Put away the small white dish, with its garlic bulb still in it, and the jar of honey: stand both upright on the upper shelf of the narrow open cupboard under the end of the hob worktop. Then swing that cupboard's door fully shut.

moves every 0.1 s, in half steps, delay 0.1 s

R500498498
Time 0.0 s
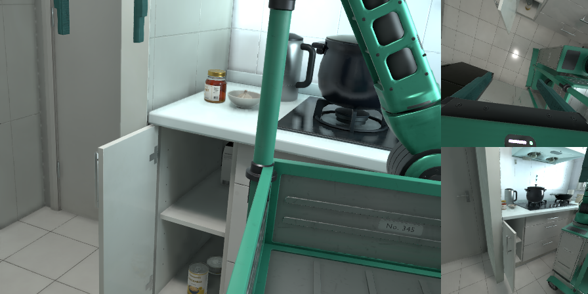C519 R450526459500600500598500482128e548472454

R498500498
R496504502
R493508513498500502500
R490512523496498504500
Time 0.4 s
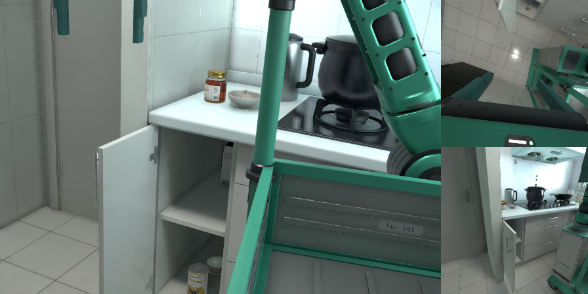C519 R449527461499600499598501482128e547472455

R485518535497498506500
R482524544497498508500
R479528558495498510500e515496539
R478530570495496512500
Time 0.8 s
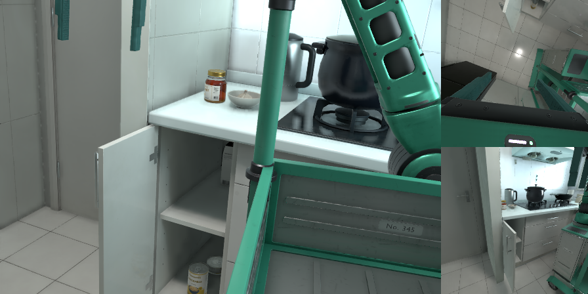C519 R445532471493600496598506484128e549472459

R481534582499496514500
R482538596501496516500
R485540608504498518500e523498552
R493544623506498518500e525498556
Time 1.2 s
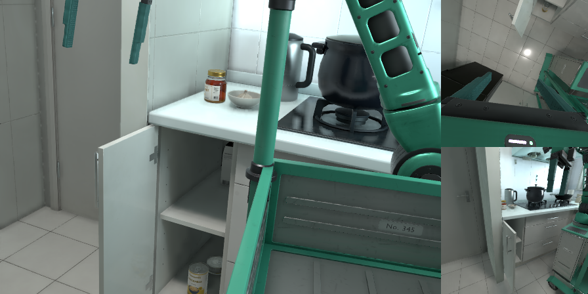C519 R442540492482598495598517486128e552472466

R502544638510498519500e525500558
R511544648516498519500e525502556
R526544656520498516500e529502554
R541546663523498514500e529502554
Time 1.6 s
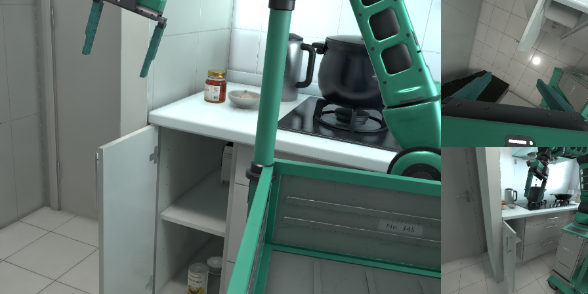C519 R445550524470595504595531491128e558471475

R555544670527498512500e531504553
R571542668531498507500e531504553
R585538661532498501500e530506550
R601536660534500497500e530506550
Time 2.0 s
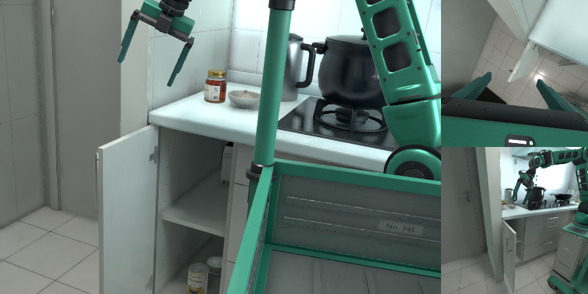C519 R460560561464591523593537500128e565470483

R610534651536500495500e532506547
R616528636533498491500e532506543
R621524622533498487500e528508540
R626522611531500485500e528508540
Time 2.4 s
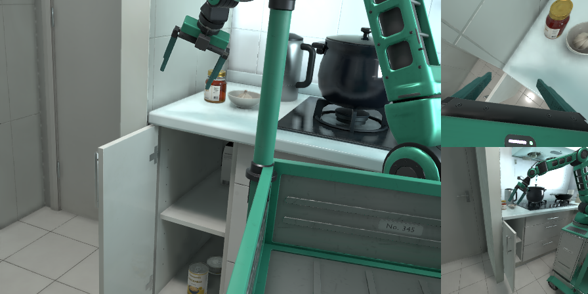C519 R486567592469584544595529510128e573470488

R625518597528500481500e526510540
R620514582526500480500e523510538
R606512565522500482500e519510534
R597508554519500482500e517510533
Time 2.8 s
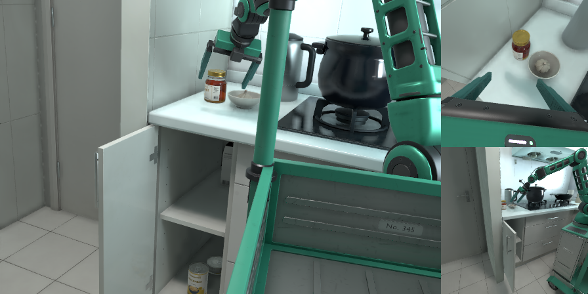C519 R512571611480578559598514515128e580469491

R582506541515500485500e515512533
R567502530513500487500e511512531
R554502521509500489500e507512530
R533500511505500492500e502512528
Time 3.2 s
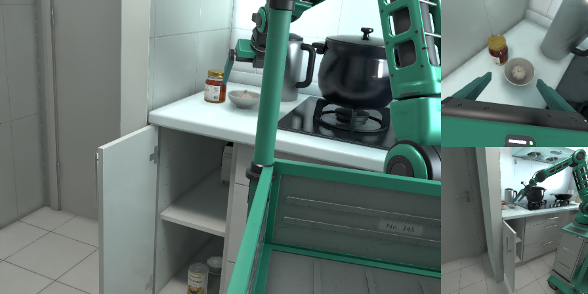C519 R528572618487574566599502516128e584469492

R516500505504500496500
hold
hold
hold
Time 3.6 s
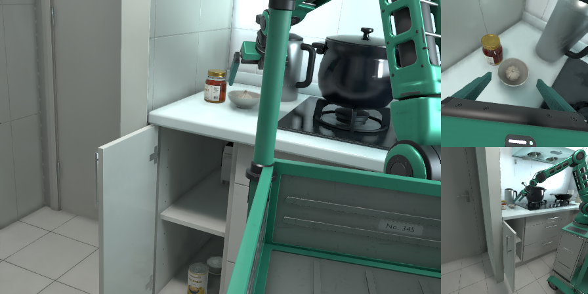C519 R530572619489573567599500517128e584469493

hold
hold
hold
R500496496
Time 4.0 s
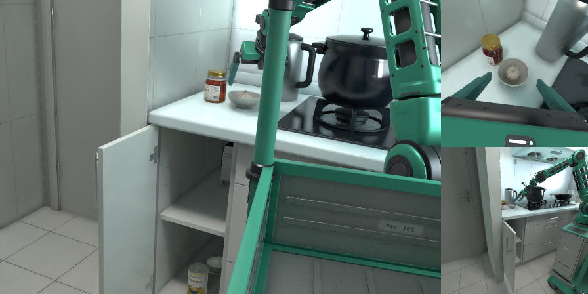C519 R530572619489573567599500516128e584469493

hold
R498496496
hold
hold
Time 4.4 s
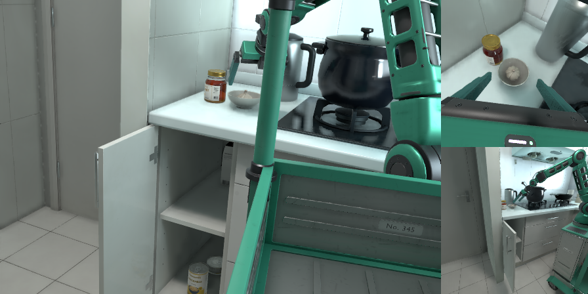C519 R530572619489573567599500516128e584469492

R495508510
R488522525
R486542541
R484550552
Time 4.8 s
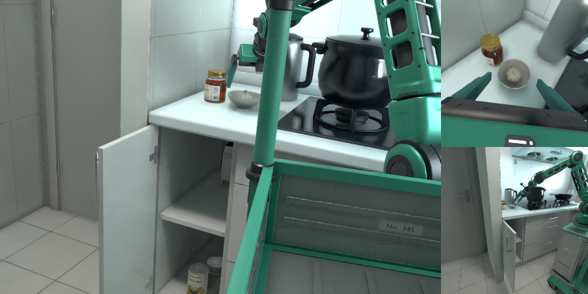C519 R528577624489573567599500516128e582473499

R488554551
R492544541
R495532531
R496524522
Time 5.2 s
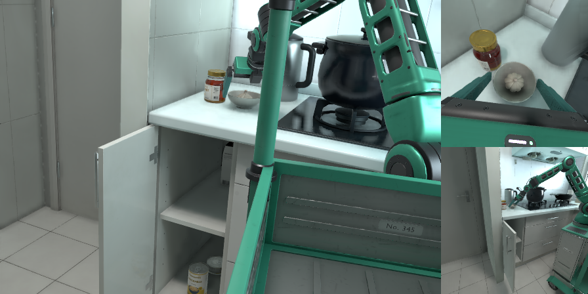C519 R526587634489573567599500516128e578480510

R497512510
R498504502
hold
R500498498500500500494
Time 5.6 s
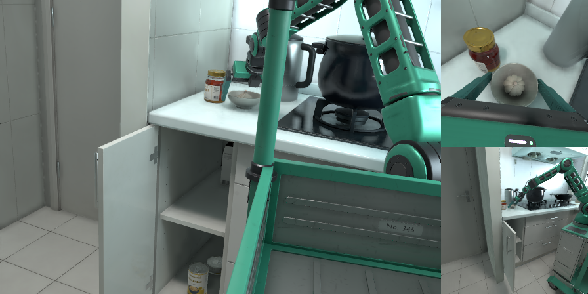C519 R526589636489573567599500516128e577481512

hold
hold
hold
hold
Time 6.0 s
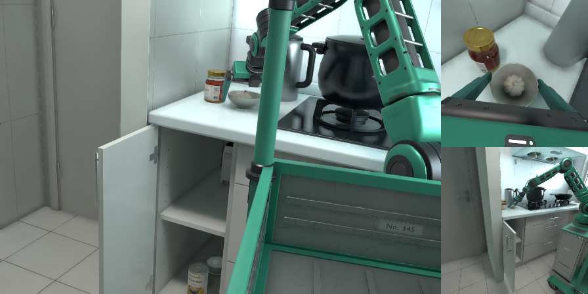C519 R526589636489573567599500516122e577481512

R500496496500500500494
hold
R500496498500500500494
hold
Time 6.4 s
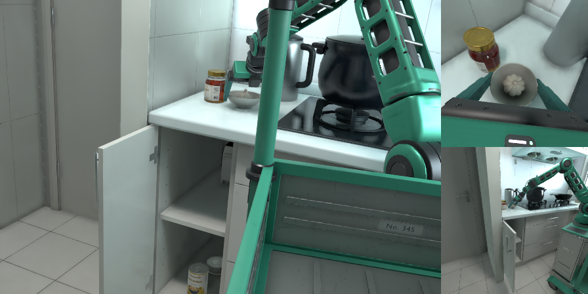C519 R526589636489573567599500516116e577481512

hold
R498494498
R498484496
R499472494
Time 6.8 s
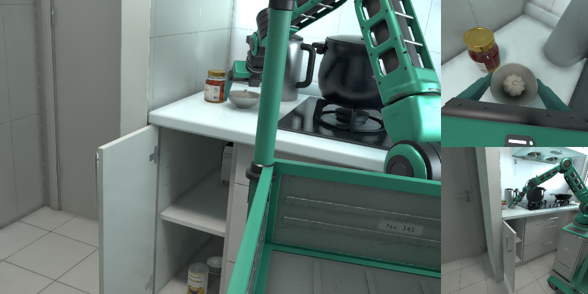C519 R526589636489574567599500516116e578481511

R503458484
R505454471
R505460467
R504476474
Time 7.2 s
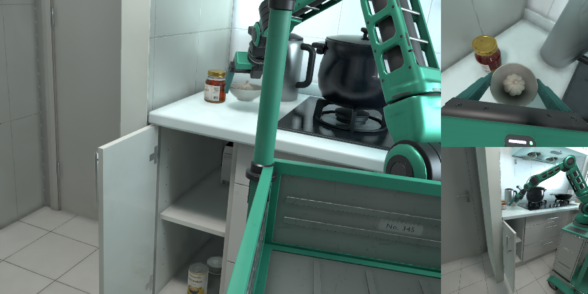C519 R527580631489573567599500516116e580476505

hold
R499494494
hold
hold
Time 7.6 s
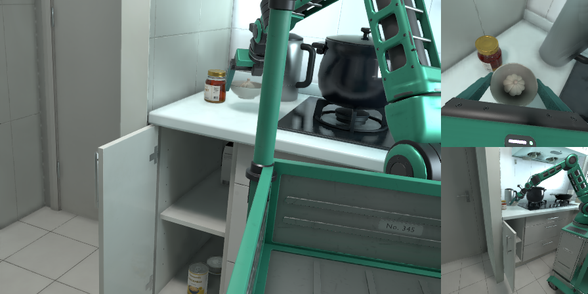C519 R527579630489573567599500516116e580476504

R492496483502504500500
R483494463502510500500
R466494439500514500500
R455496420500518500500
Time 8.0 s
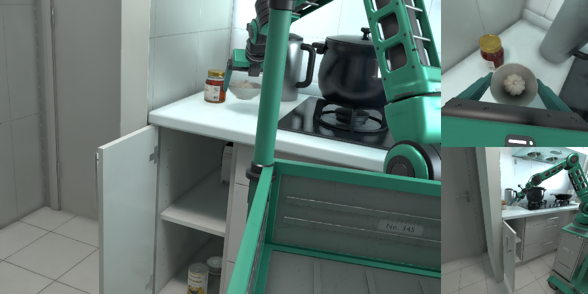C519 R523579623493573568599500510116e577474500

R448494408500522500500
R447494404500524500500
R449494402500524500500
R447494400500522498500
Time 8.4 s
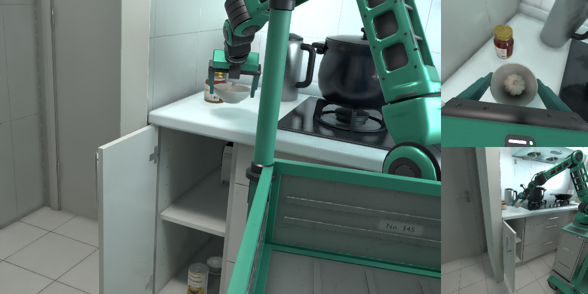C519 R512578603504573568600501493116e568474493

R447496402500524498500
R445496400500524500500
R445498400500524500500
R447502400500524500500
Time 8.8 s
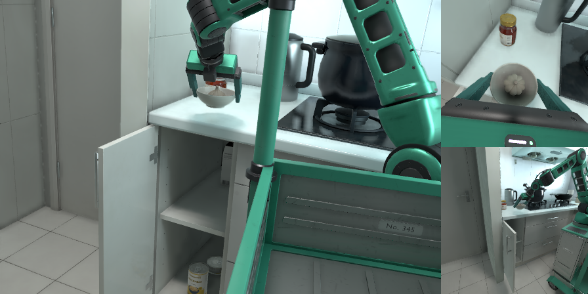C519 R500578582516573566597501476116e555476488

R450522408500522500500
R453542418500520498500
R460570437500518498500
R470592460500512500500
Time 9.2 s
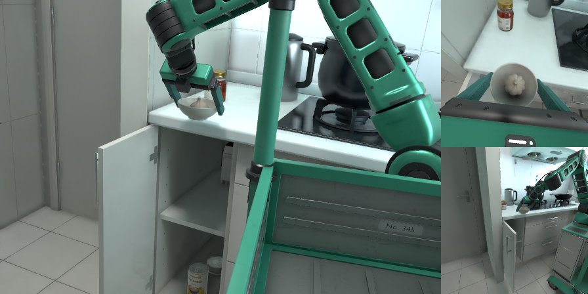C519 R490587565526573563592500461116e539485486

R482604483500508500500
R487606493
R490608501500502500500
R492604501500502500500
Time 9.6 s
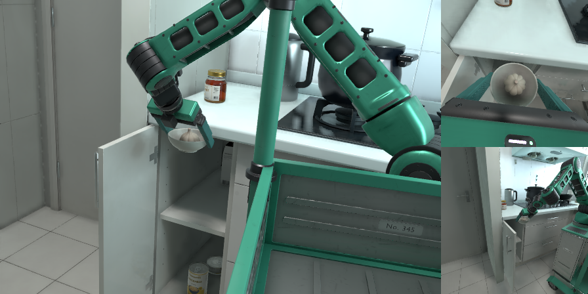C519 R487610564529573562591500458116e528497492

R494608501500502500500
R492604501500502502500
R492606501500502502500
R492608501500504500500e464588543
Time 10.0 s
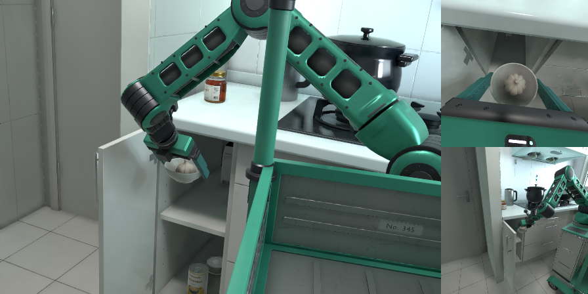C519 R486635564530573562590501456116e519512498

R492606501
R494608505500502500500
R497604512500502500500
R504598526
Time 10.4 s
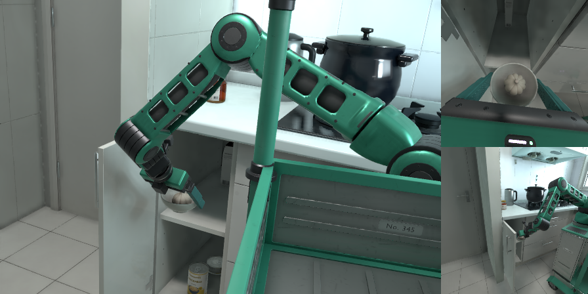C519 R484659566532573561588500453116e511532503

R516584547500502502500
R528568568
R538546585
R540524589
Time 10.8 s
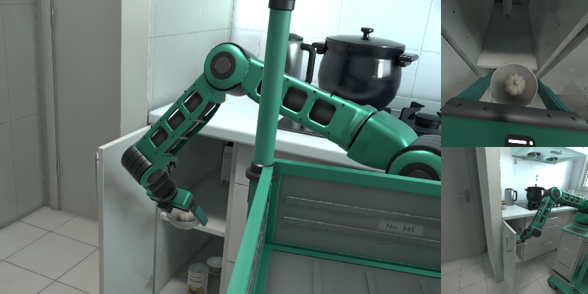C519 R490675580532573560588500452116e511544511

R547512594
R547508594
R549506596
R542506585500500500500
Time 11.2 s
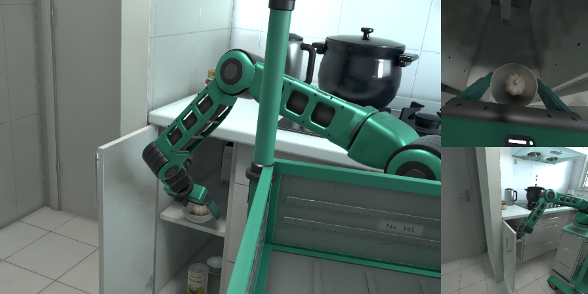C519 R501678601532573560588500452116e519547521

R534508563
R522512540
R512516521
R505518506
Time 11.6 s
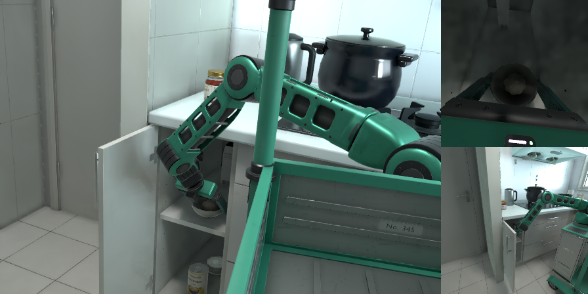C519 R506682612532573560588500452116e522551526

R500510500
hold
hold
hold
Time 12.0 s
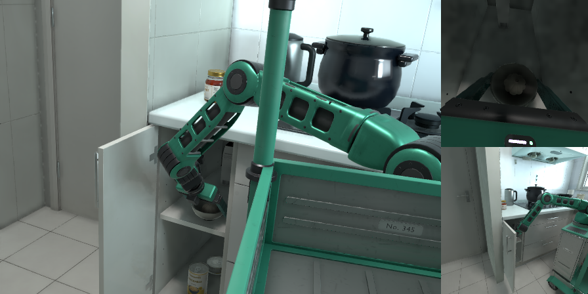C519 R506683612532573560588500452116e522553527

R502498498500500500512
hold
hold
hold
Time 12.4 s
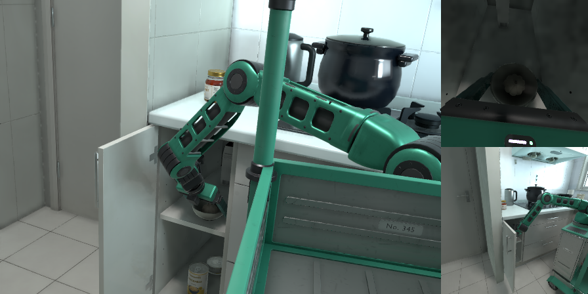C519 R506683612532573560588500452116e522553527

hold
hold
R497492492
R490480483
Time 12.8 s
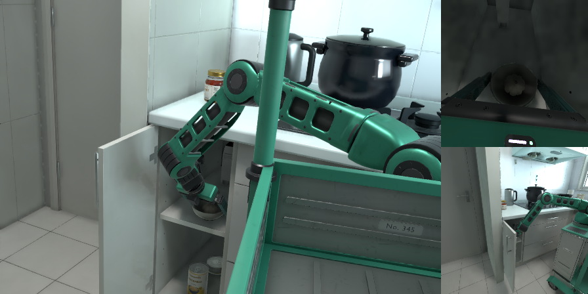C519 R506683612532573560588500452128e522552526

R483462467
R476446454
R466440439500498500500
R457446427500496500500
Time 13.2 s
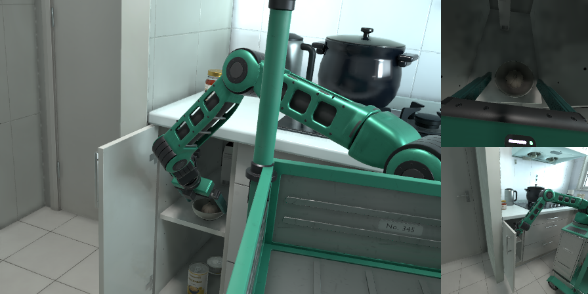C519 R501673602531573560588501453128e520543521

R451456422500496498500
R446462416500494498500
R448458414500494500500e483480467
R455444420502494500500e491470469
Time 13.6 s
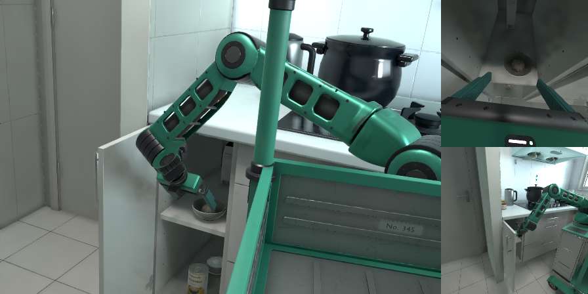C519 R489664585529573562590500457128e515534511

R468428433502494498468
R479412444502494498500
R496402460502496498500
R508396475504498498500
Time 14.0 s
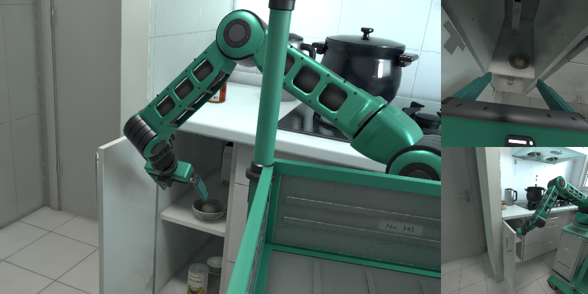C519 R485646573526572564592500462123e517520503

R517394486
R519396488502500498500
R521392490504498500500
R521394490504498498500
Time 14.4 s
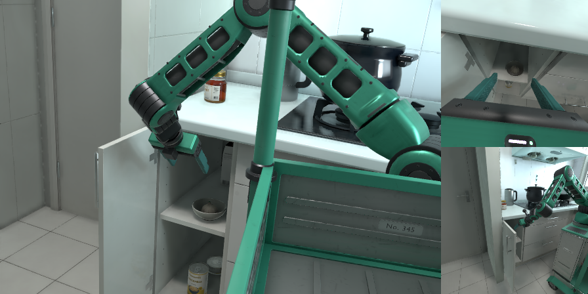C519 R488623570526570566593501463096e525503496

R521392490504500498500
R521392490504500498500
R521394490
R521394490504498498500
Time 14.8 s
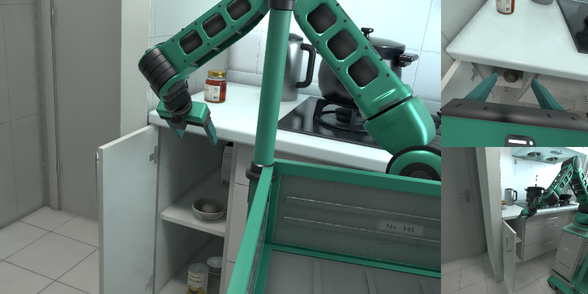C519 R493600569526568568593500464096e535489489

R521392492
R520394498504498498500
R518400519506498497500
R514414549506496497500
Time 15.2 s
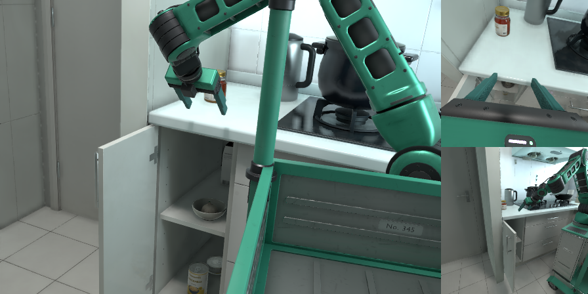C519 R498577569525566571594500466096e546479482

R509438578506494497500
R502466594506492497500
R499486602508490499500
R497496605508490499500
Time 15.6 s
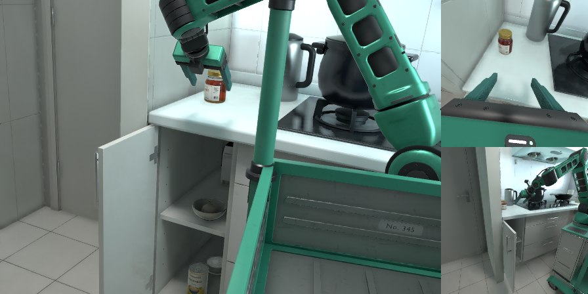C519 R499568589522563575596500471096e548479486

R496498609506492499500
R494500609506492499500
R497500605508490499500
R495500599506490499500
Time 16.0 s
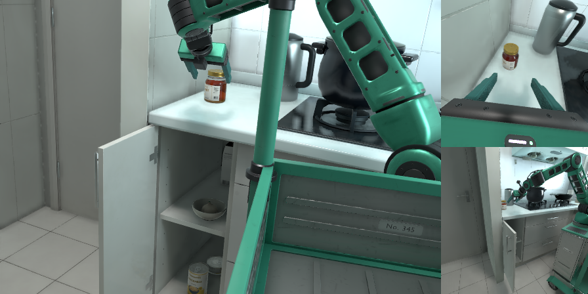C519 R499568613519559578597500477096e547485496

R497498583506492499500
R495500557504494500500
R497500532
R499500512502498502500
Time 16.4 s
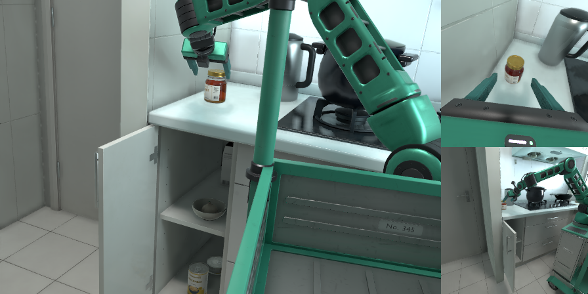C519 R498568627516558580598500481096e546490502

hold
hold
hold
R501506508
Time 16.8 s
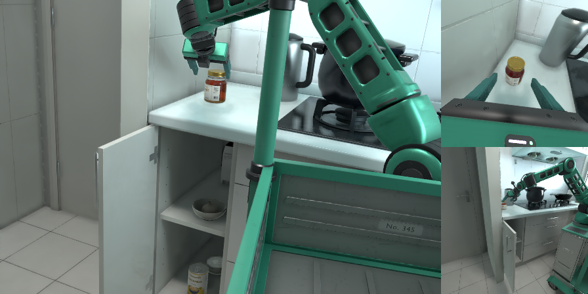C519 R498568627515557581598500481096e546489502

R504516522
R508528539
R509536551
R509542559
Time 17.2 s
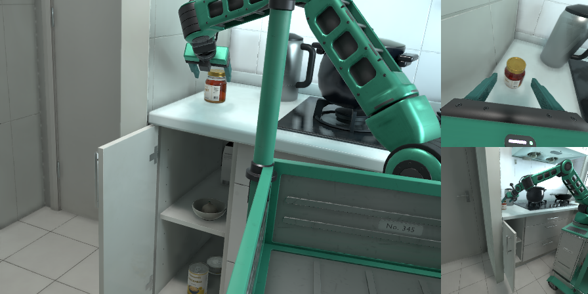C519 R500574636515557580598500481096e545494508

R511542557
R508536547500498498500
R507528537
R505520530
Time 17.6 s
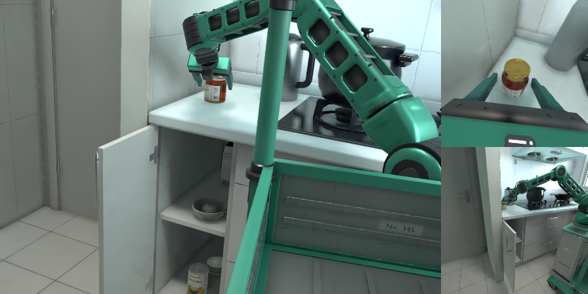C519 R502583647515557580598499481096e543502516

R504516522
R503506510
R500502502
hold
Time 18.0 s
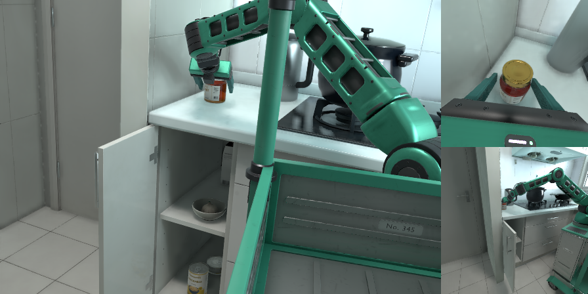C519 R503585650515557580598500482096e543505518

R500498498500500500492
hold
hold
hold
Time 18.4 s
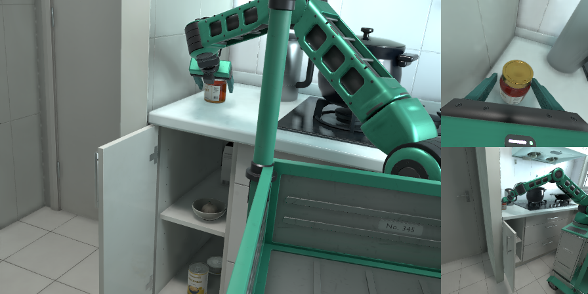C519 R503585651515557580598499482096e543505518

hold
R500498496500500500492
hold
R500498498500500500492
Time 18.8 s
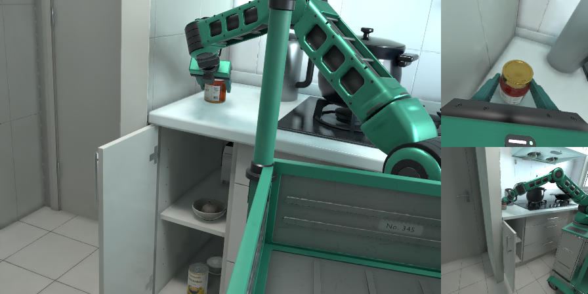C519 R503585650515557580598499482080e543505518

R500498498
R500498498502500500492
hold
hold
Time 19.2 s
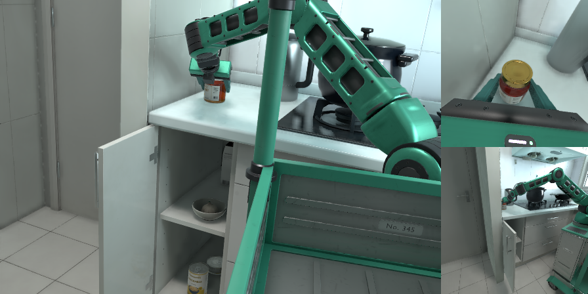C519 R503585650515557581598499482074e543505518

R500496498
R500486498e506516522
R499472494
R499456484
R493450470500500502500
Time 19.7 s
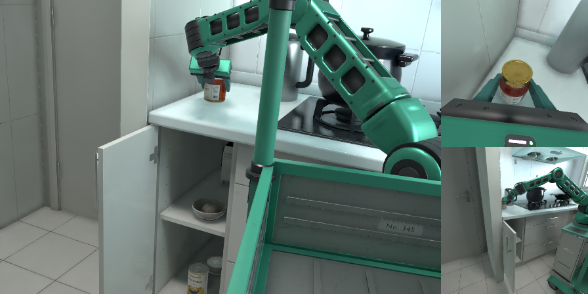C519 R503582650515557581598499482074e544503517

R493458466
R496468472
R496484482
hold
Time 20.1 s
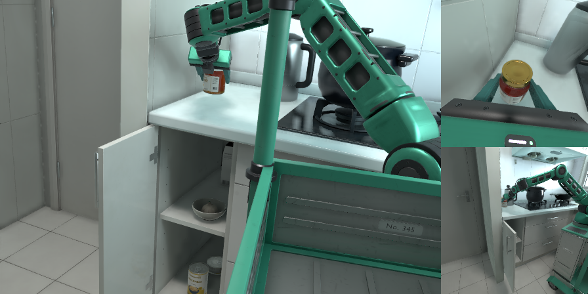C519 R501575645515557580598500482074e545498513

R500496496
hold
R499494494
R492494481
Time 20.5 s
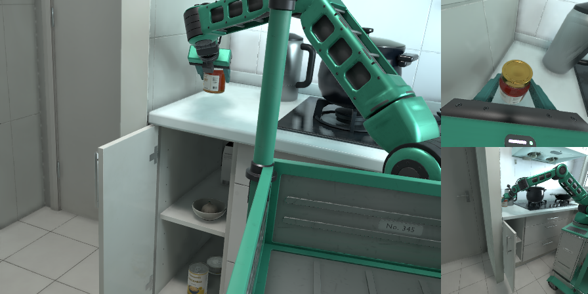C519 R501575644515557580598500482074e545498513

R485494463
R472492438
R467492419
R462492407
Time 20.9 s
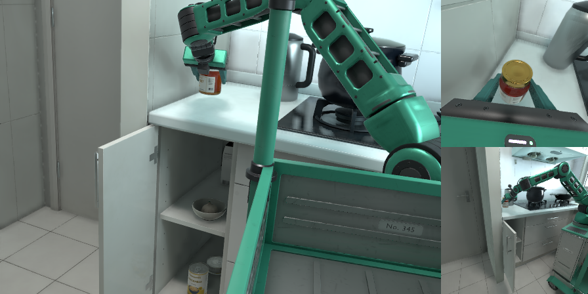C519 R496575633515557581598500482074e544495507

R459494399
R457492397
R457494399
R457494399
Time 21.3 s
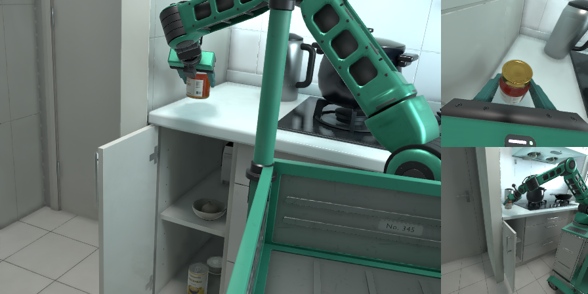C519 R487574611515557581598500482074e540491497

R457492397
R459496399
R457504397
R462524407
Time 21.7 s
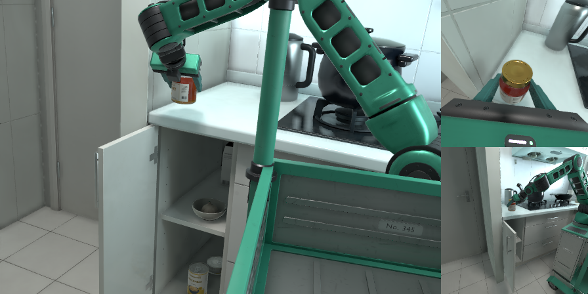C519 R478574590515557581598500482074e535489488

R464546415
R477572442500502498500
R487592461
R496602482500504500500
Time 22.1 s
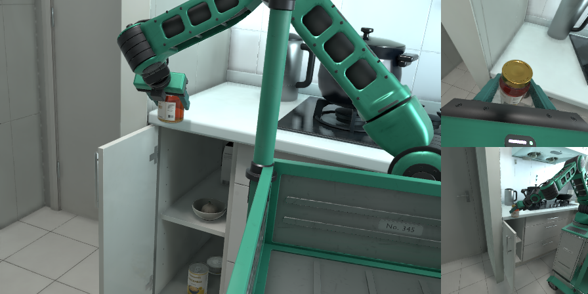C519 R472590577516557580598500481074e526496486

R499602492500504500500
R502602496500504500500
R504602496500504500500
R502600496
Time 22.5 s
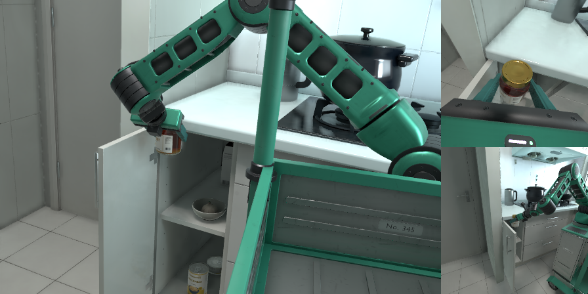C519 R472613576518557580597500478074e517509490

R502604496500502500500
R504600496500504500500e467582537
R504600498500504500500
R504602504500504500500
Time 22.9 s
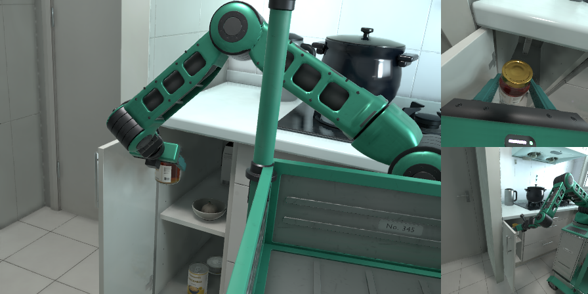C519 R473636576521557579597500475074e509525494

R507600511
R517588531500502500500
R527574552
R535552573
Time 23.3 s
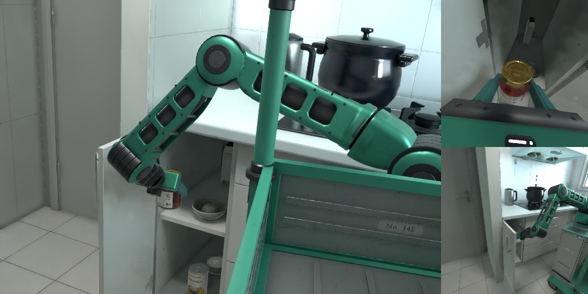C519 R476657583522557579596500473074e506541500

R540530587
R541512595
R541502595
R539496597
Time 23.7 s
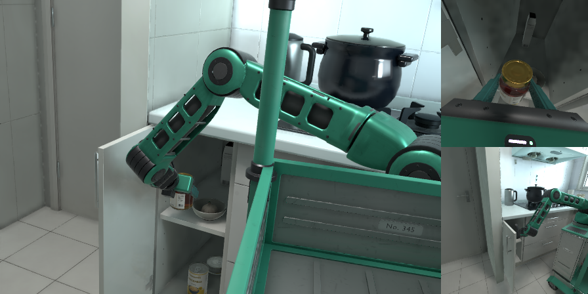C519 R485662603522557579596500473074e511545511

R539498599500498500500
R535498595
R531496596
R529498600
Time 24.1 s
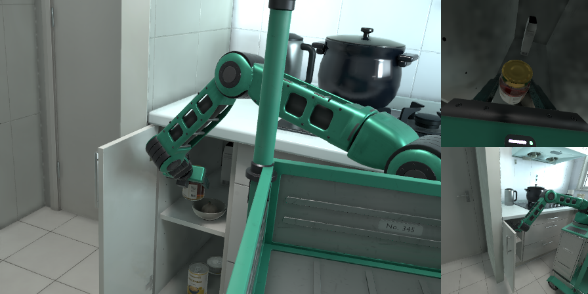C519 R493663626522558579596499474074e518549521

R524506592
R518526573
R510544543
R504550520
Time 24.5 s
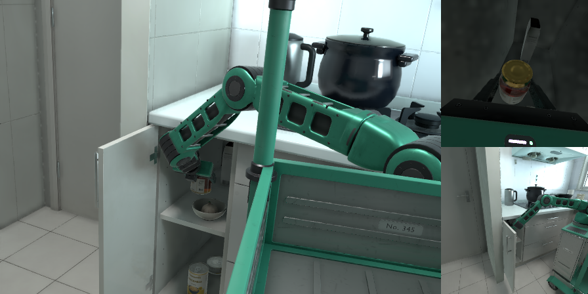C519 R498670642522558579596500474074e522560528

R502546504
R500534496
R500522496
R498506496
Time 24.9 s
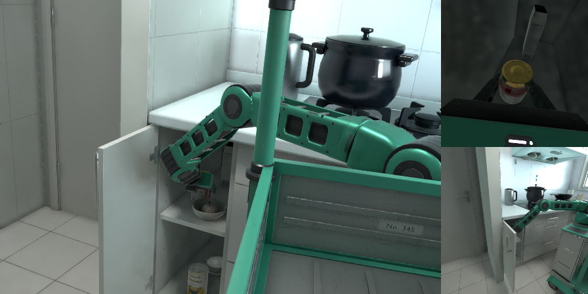C519 R498679643521557579597500474074e521568528

R500498496
hold
hold
R502500498500500500514
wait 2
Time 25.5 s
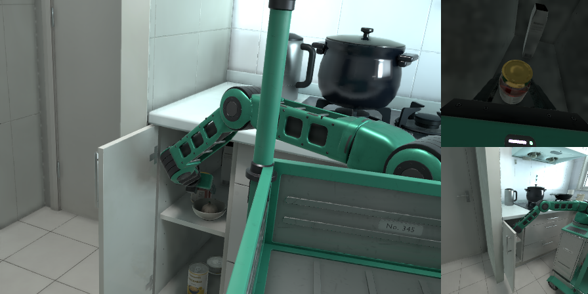C519 R498679643521557579597500474074e521568528

hold
hold
R500498498
R497492490
R494484476
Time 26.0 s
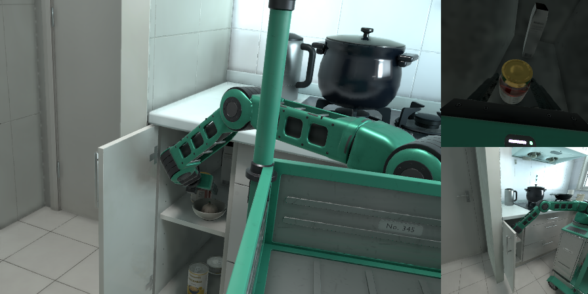C519 R498679642521558579597499474088e521568528

R490468459
R487458441
R482448429
R481446423
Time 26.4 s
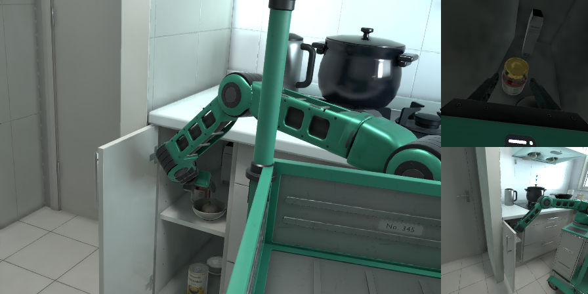C519 R495671631521557579597500475088e519556524

R479448418
R478458414496500500500
R476472408492498501500
R473482402490496501500
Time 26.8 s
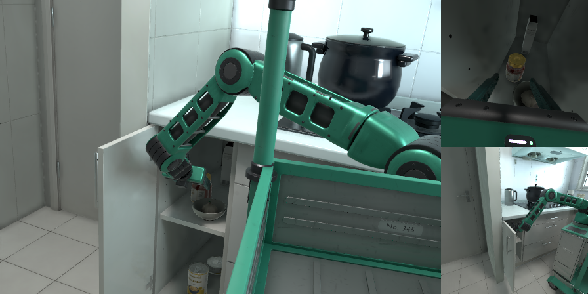C519 R489662613520560578597500476088e516542517

R468490392488494503500
R467494395486494503500e503470488
R467490399484494501500e507470491
R465480399484492501500
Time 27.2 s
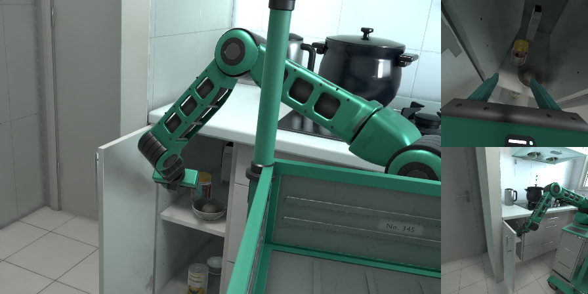C519 R482660590514567572598500481088e516532510

R461466405484492501460
R458450411482492502460
R459434425482492502460
R461422441482492502460
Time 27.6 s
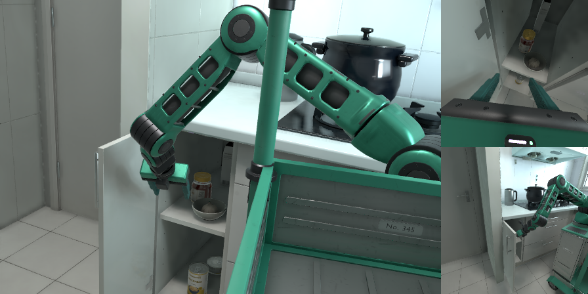C519 R473650571508576565599500488052e519518504

R458414452482490502460
R460410461484490499460
R461404465484492499487
R461406465484492501500
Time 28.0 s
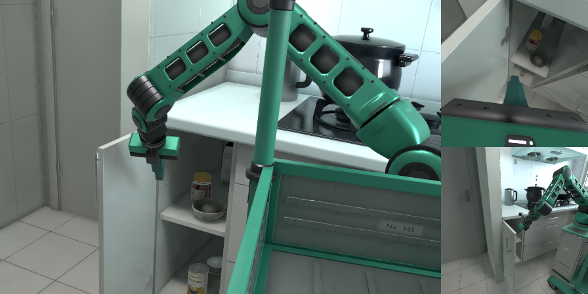C519 R464630562504583555600499495000e526504499

R461408467484490501500
R459406467484490499500
R454410476486492499500
R447420489490494501500
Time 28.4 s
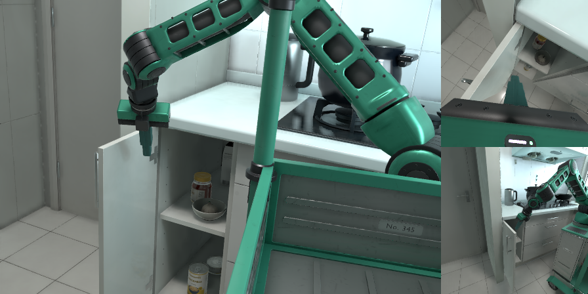C519 R455610556500589545600499502000e531496494

R450438500494496501500
R458460504
R474478506500500500500
R488490501
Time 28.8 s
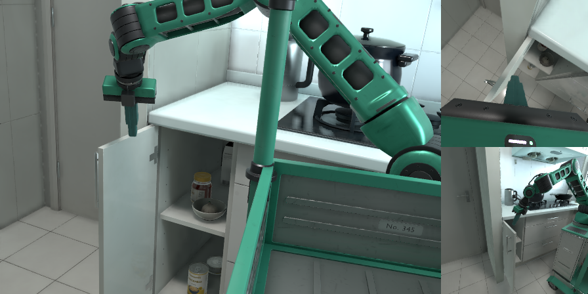C519 R446600556499591542600500504000e527498491

R498498500
hold
hold
hold
hold
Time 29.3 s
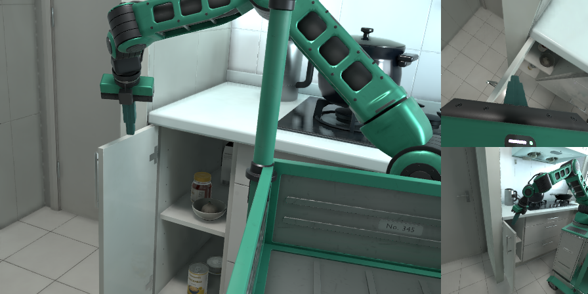C519 R446600557499591542600500504000e527498491

R500500500
hold
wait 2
R484496505
R465496513
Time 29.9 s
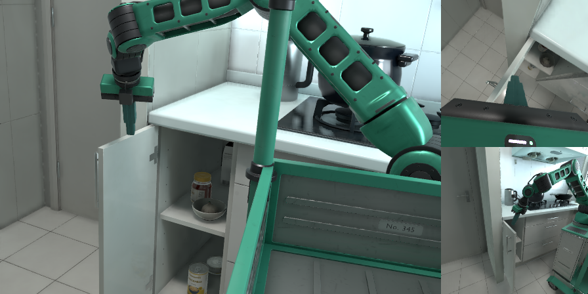C519 R446600557499591542600500504000e526499491

R440498521
R422500531
R422520531
R434542524
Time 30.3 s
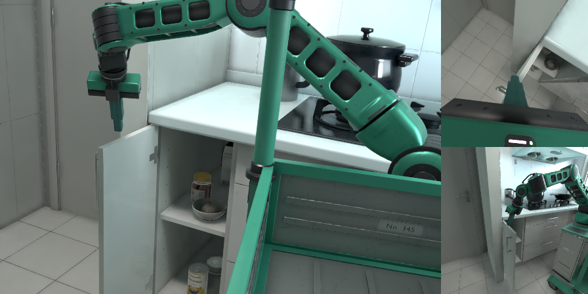C519 R432601563499591542600500503000e511516488

R463562513
R490570503
R514552495
R527532488
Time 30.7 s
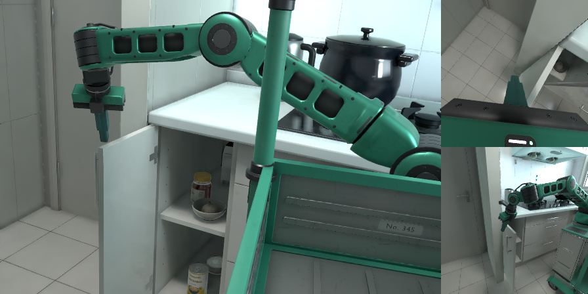C519 R426614566499591542600499503000e507524490

R535510483
R540502478
R548496474
R558498473
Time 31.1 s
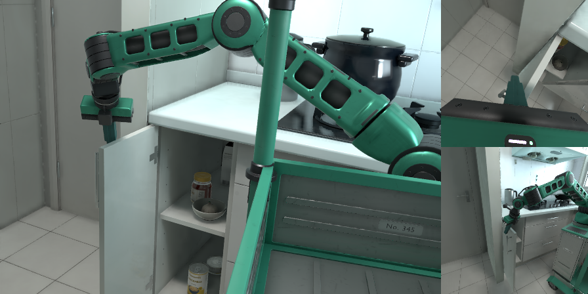C519 R434617562499590543600500504000e516513494

R570498476504502500500e555454535
R576500479506504499500e555454531
R581504487508504499500e552458525
R582508495508504499500
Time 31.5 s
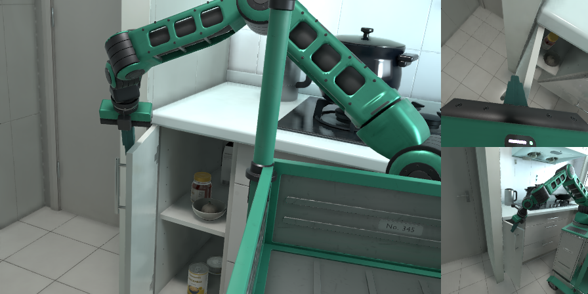C519 R449617557499589546600500502000e527501497

R582512501508504499500
R581514509510504499500
R580514519510504499500
R576512523510504499500
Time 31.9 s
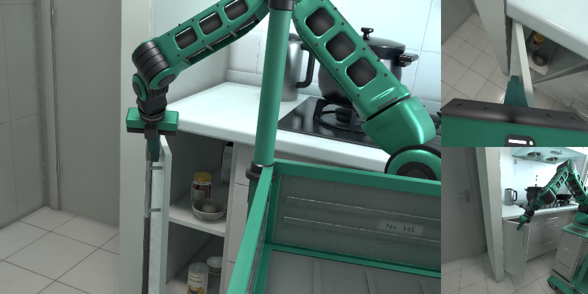C519 R467620558500585553600500500000e536495498

R575512531510504499500
R563512535508502499500
R556510537508502499500
R545510536508504499500
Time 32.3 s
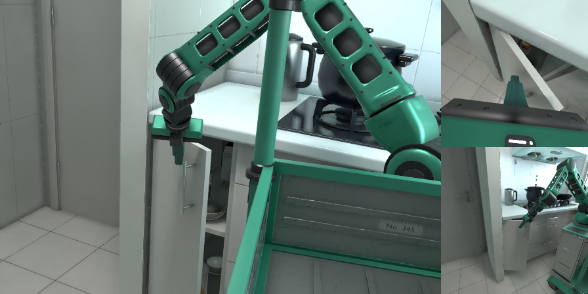C519 R483623566501581558600500498000e541492501

R539508537508504499500
R535508537506502499500
R529506534506502499500
R523504530
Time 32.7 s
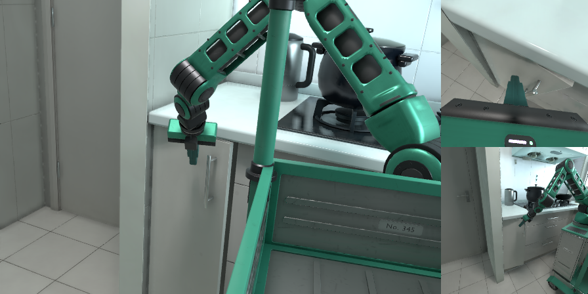C519 R491625574503578562600500495000e543493504

R518502524504500500500
R516500523
R510500517
R507498515
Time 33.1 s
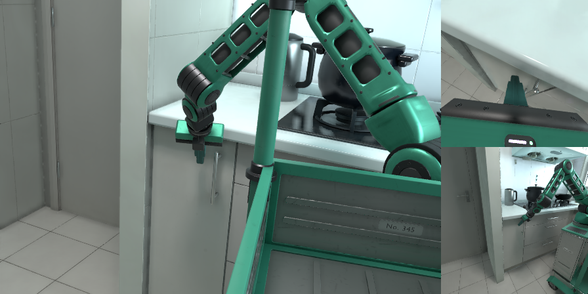C519 R495626580503577564600500495000e544493506

R507498511
R505498510
R503498508
hold
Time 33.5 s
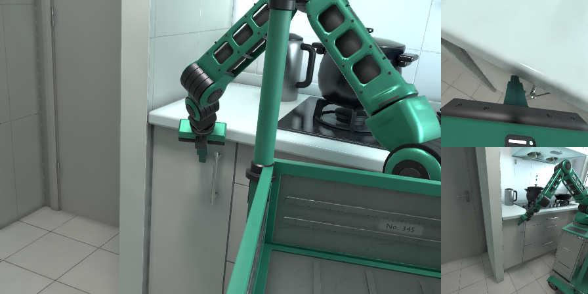C519 R496626582503577564600500495000e545493507

hold
R494494501
R479488490
R457482470
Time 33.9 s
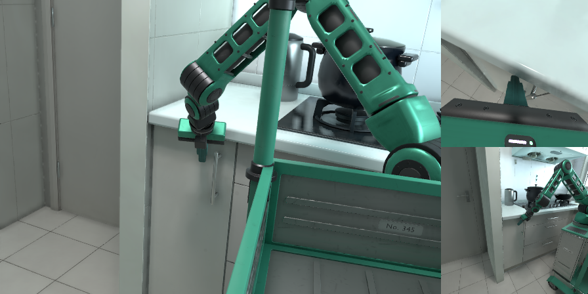C519 R495625581503577564600500495000e544493506

R443476451502500500540
R437466445502500500540
R433458446500500500540
R439452449500502498540
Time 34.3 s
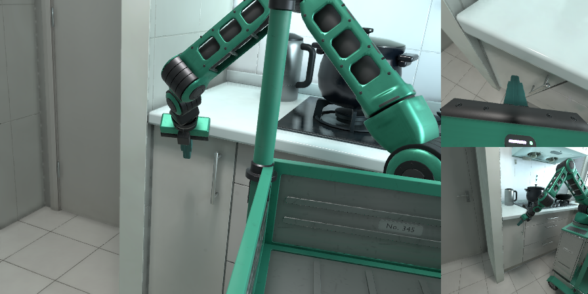C519 R481618571503577564600500495003e538493499

R450450456500502498540
R463458467500500500540
R478472480500498500540
R489486489500500500540
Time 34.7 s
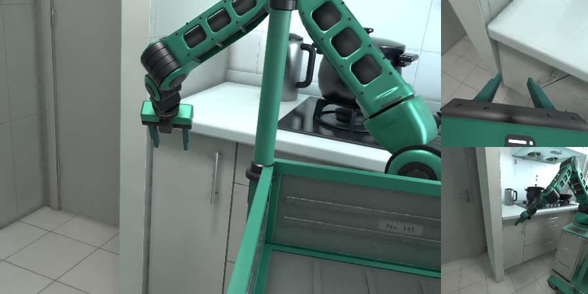C519 R473610564504577564600500495083e536491493

R496494496502500500540
R498498498502500500516
hold
R500500498
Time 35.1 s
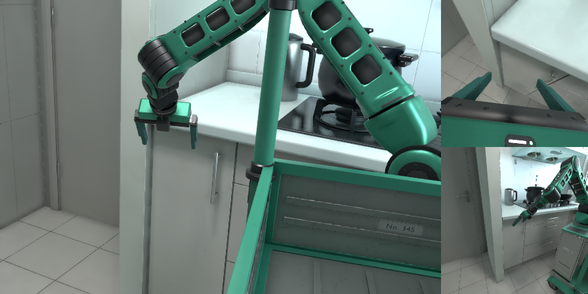C519 R472609563504576564600500495128e535492493

hold
hold
hold
hold
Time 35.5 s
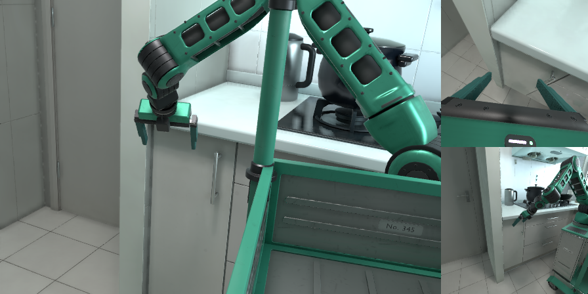C519 R472609563504576564600500495128e535492493

hold
hold
hold
hold
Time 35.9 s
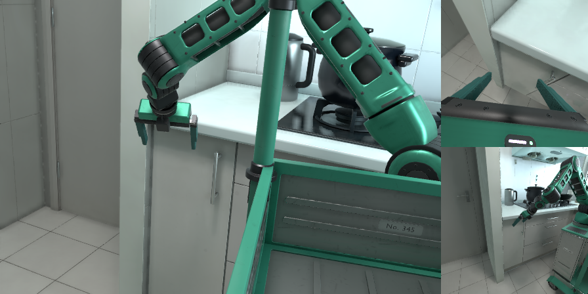C519 R472609563504576564600500495128e535492493

done
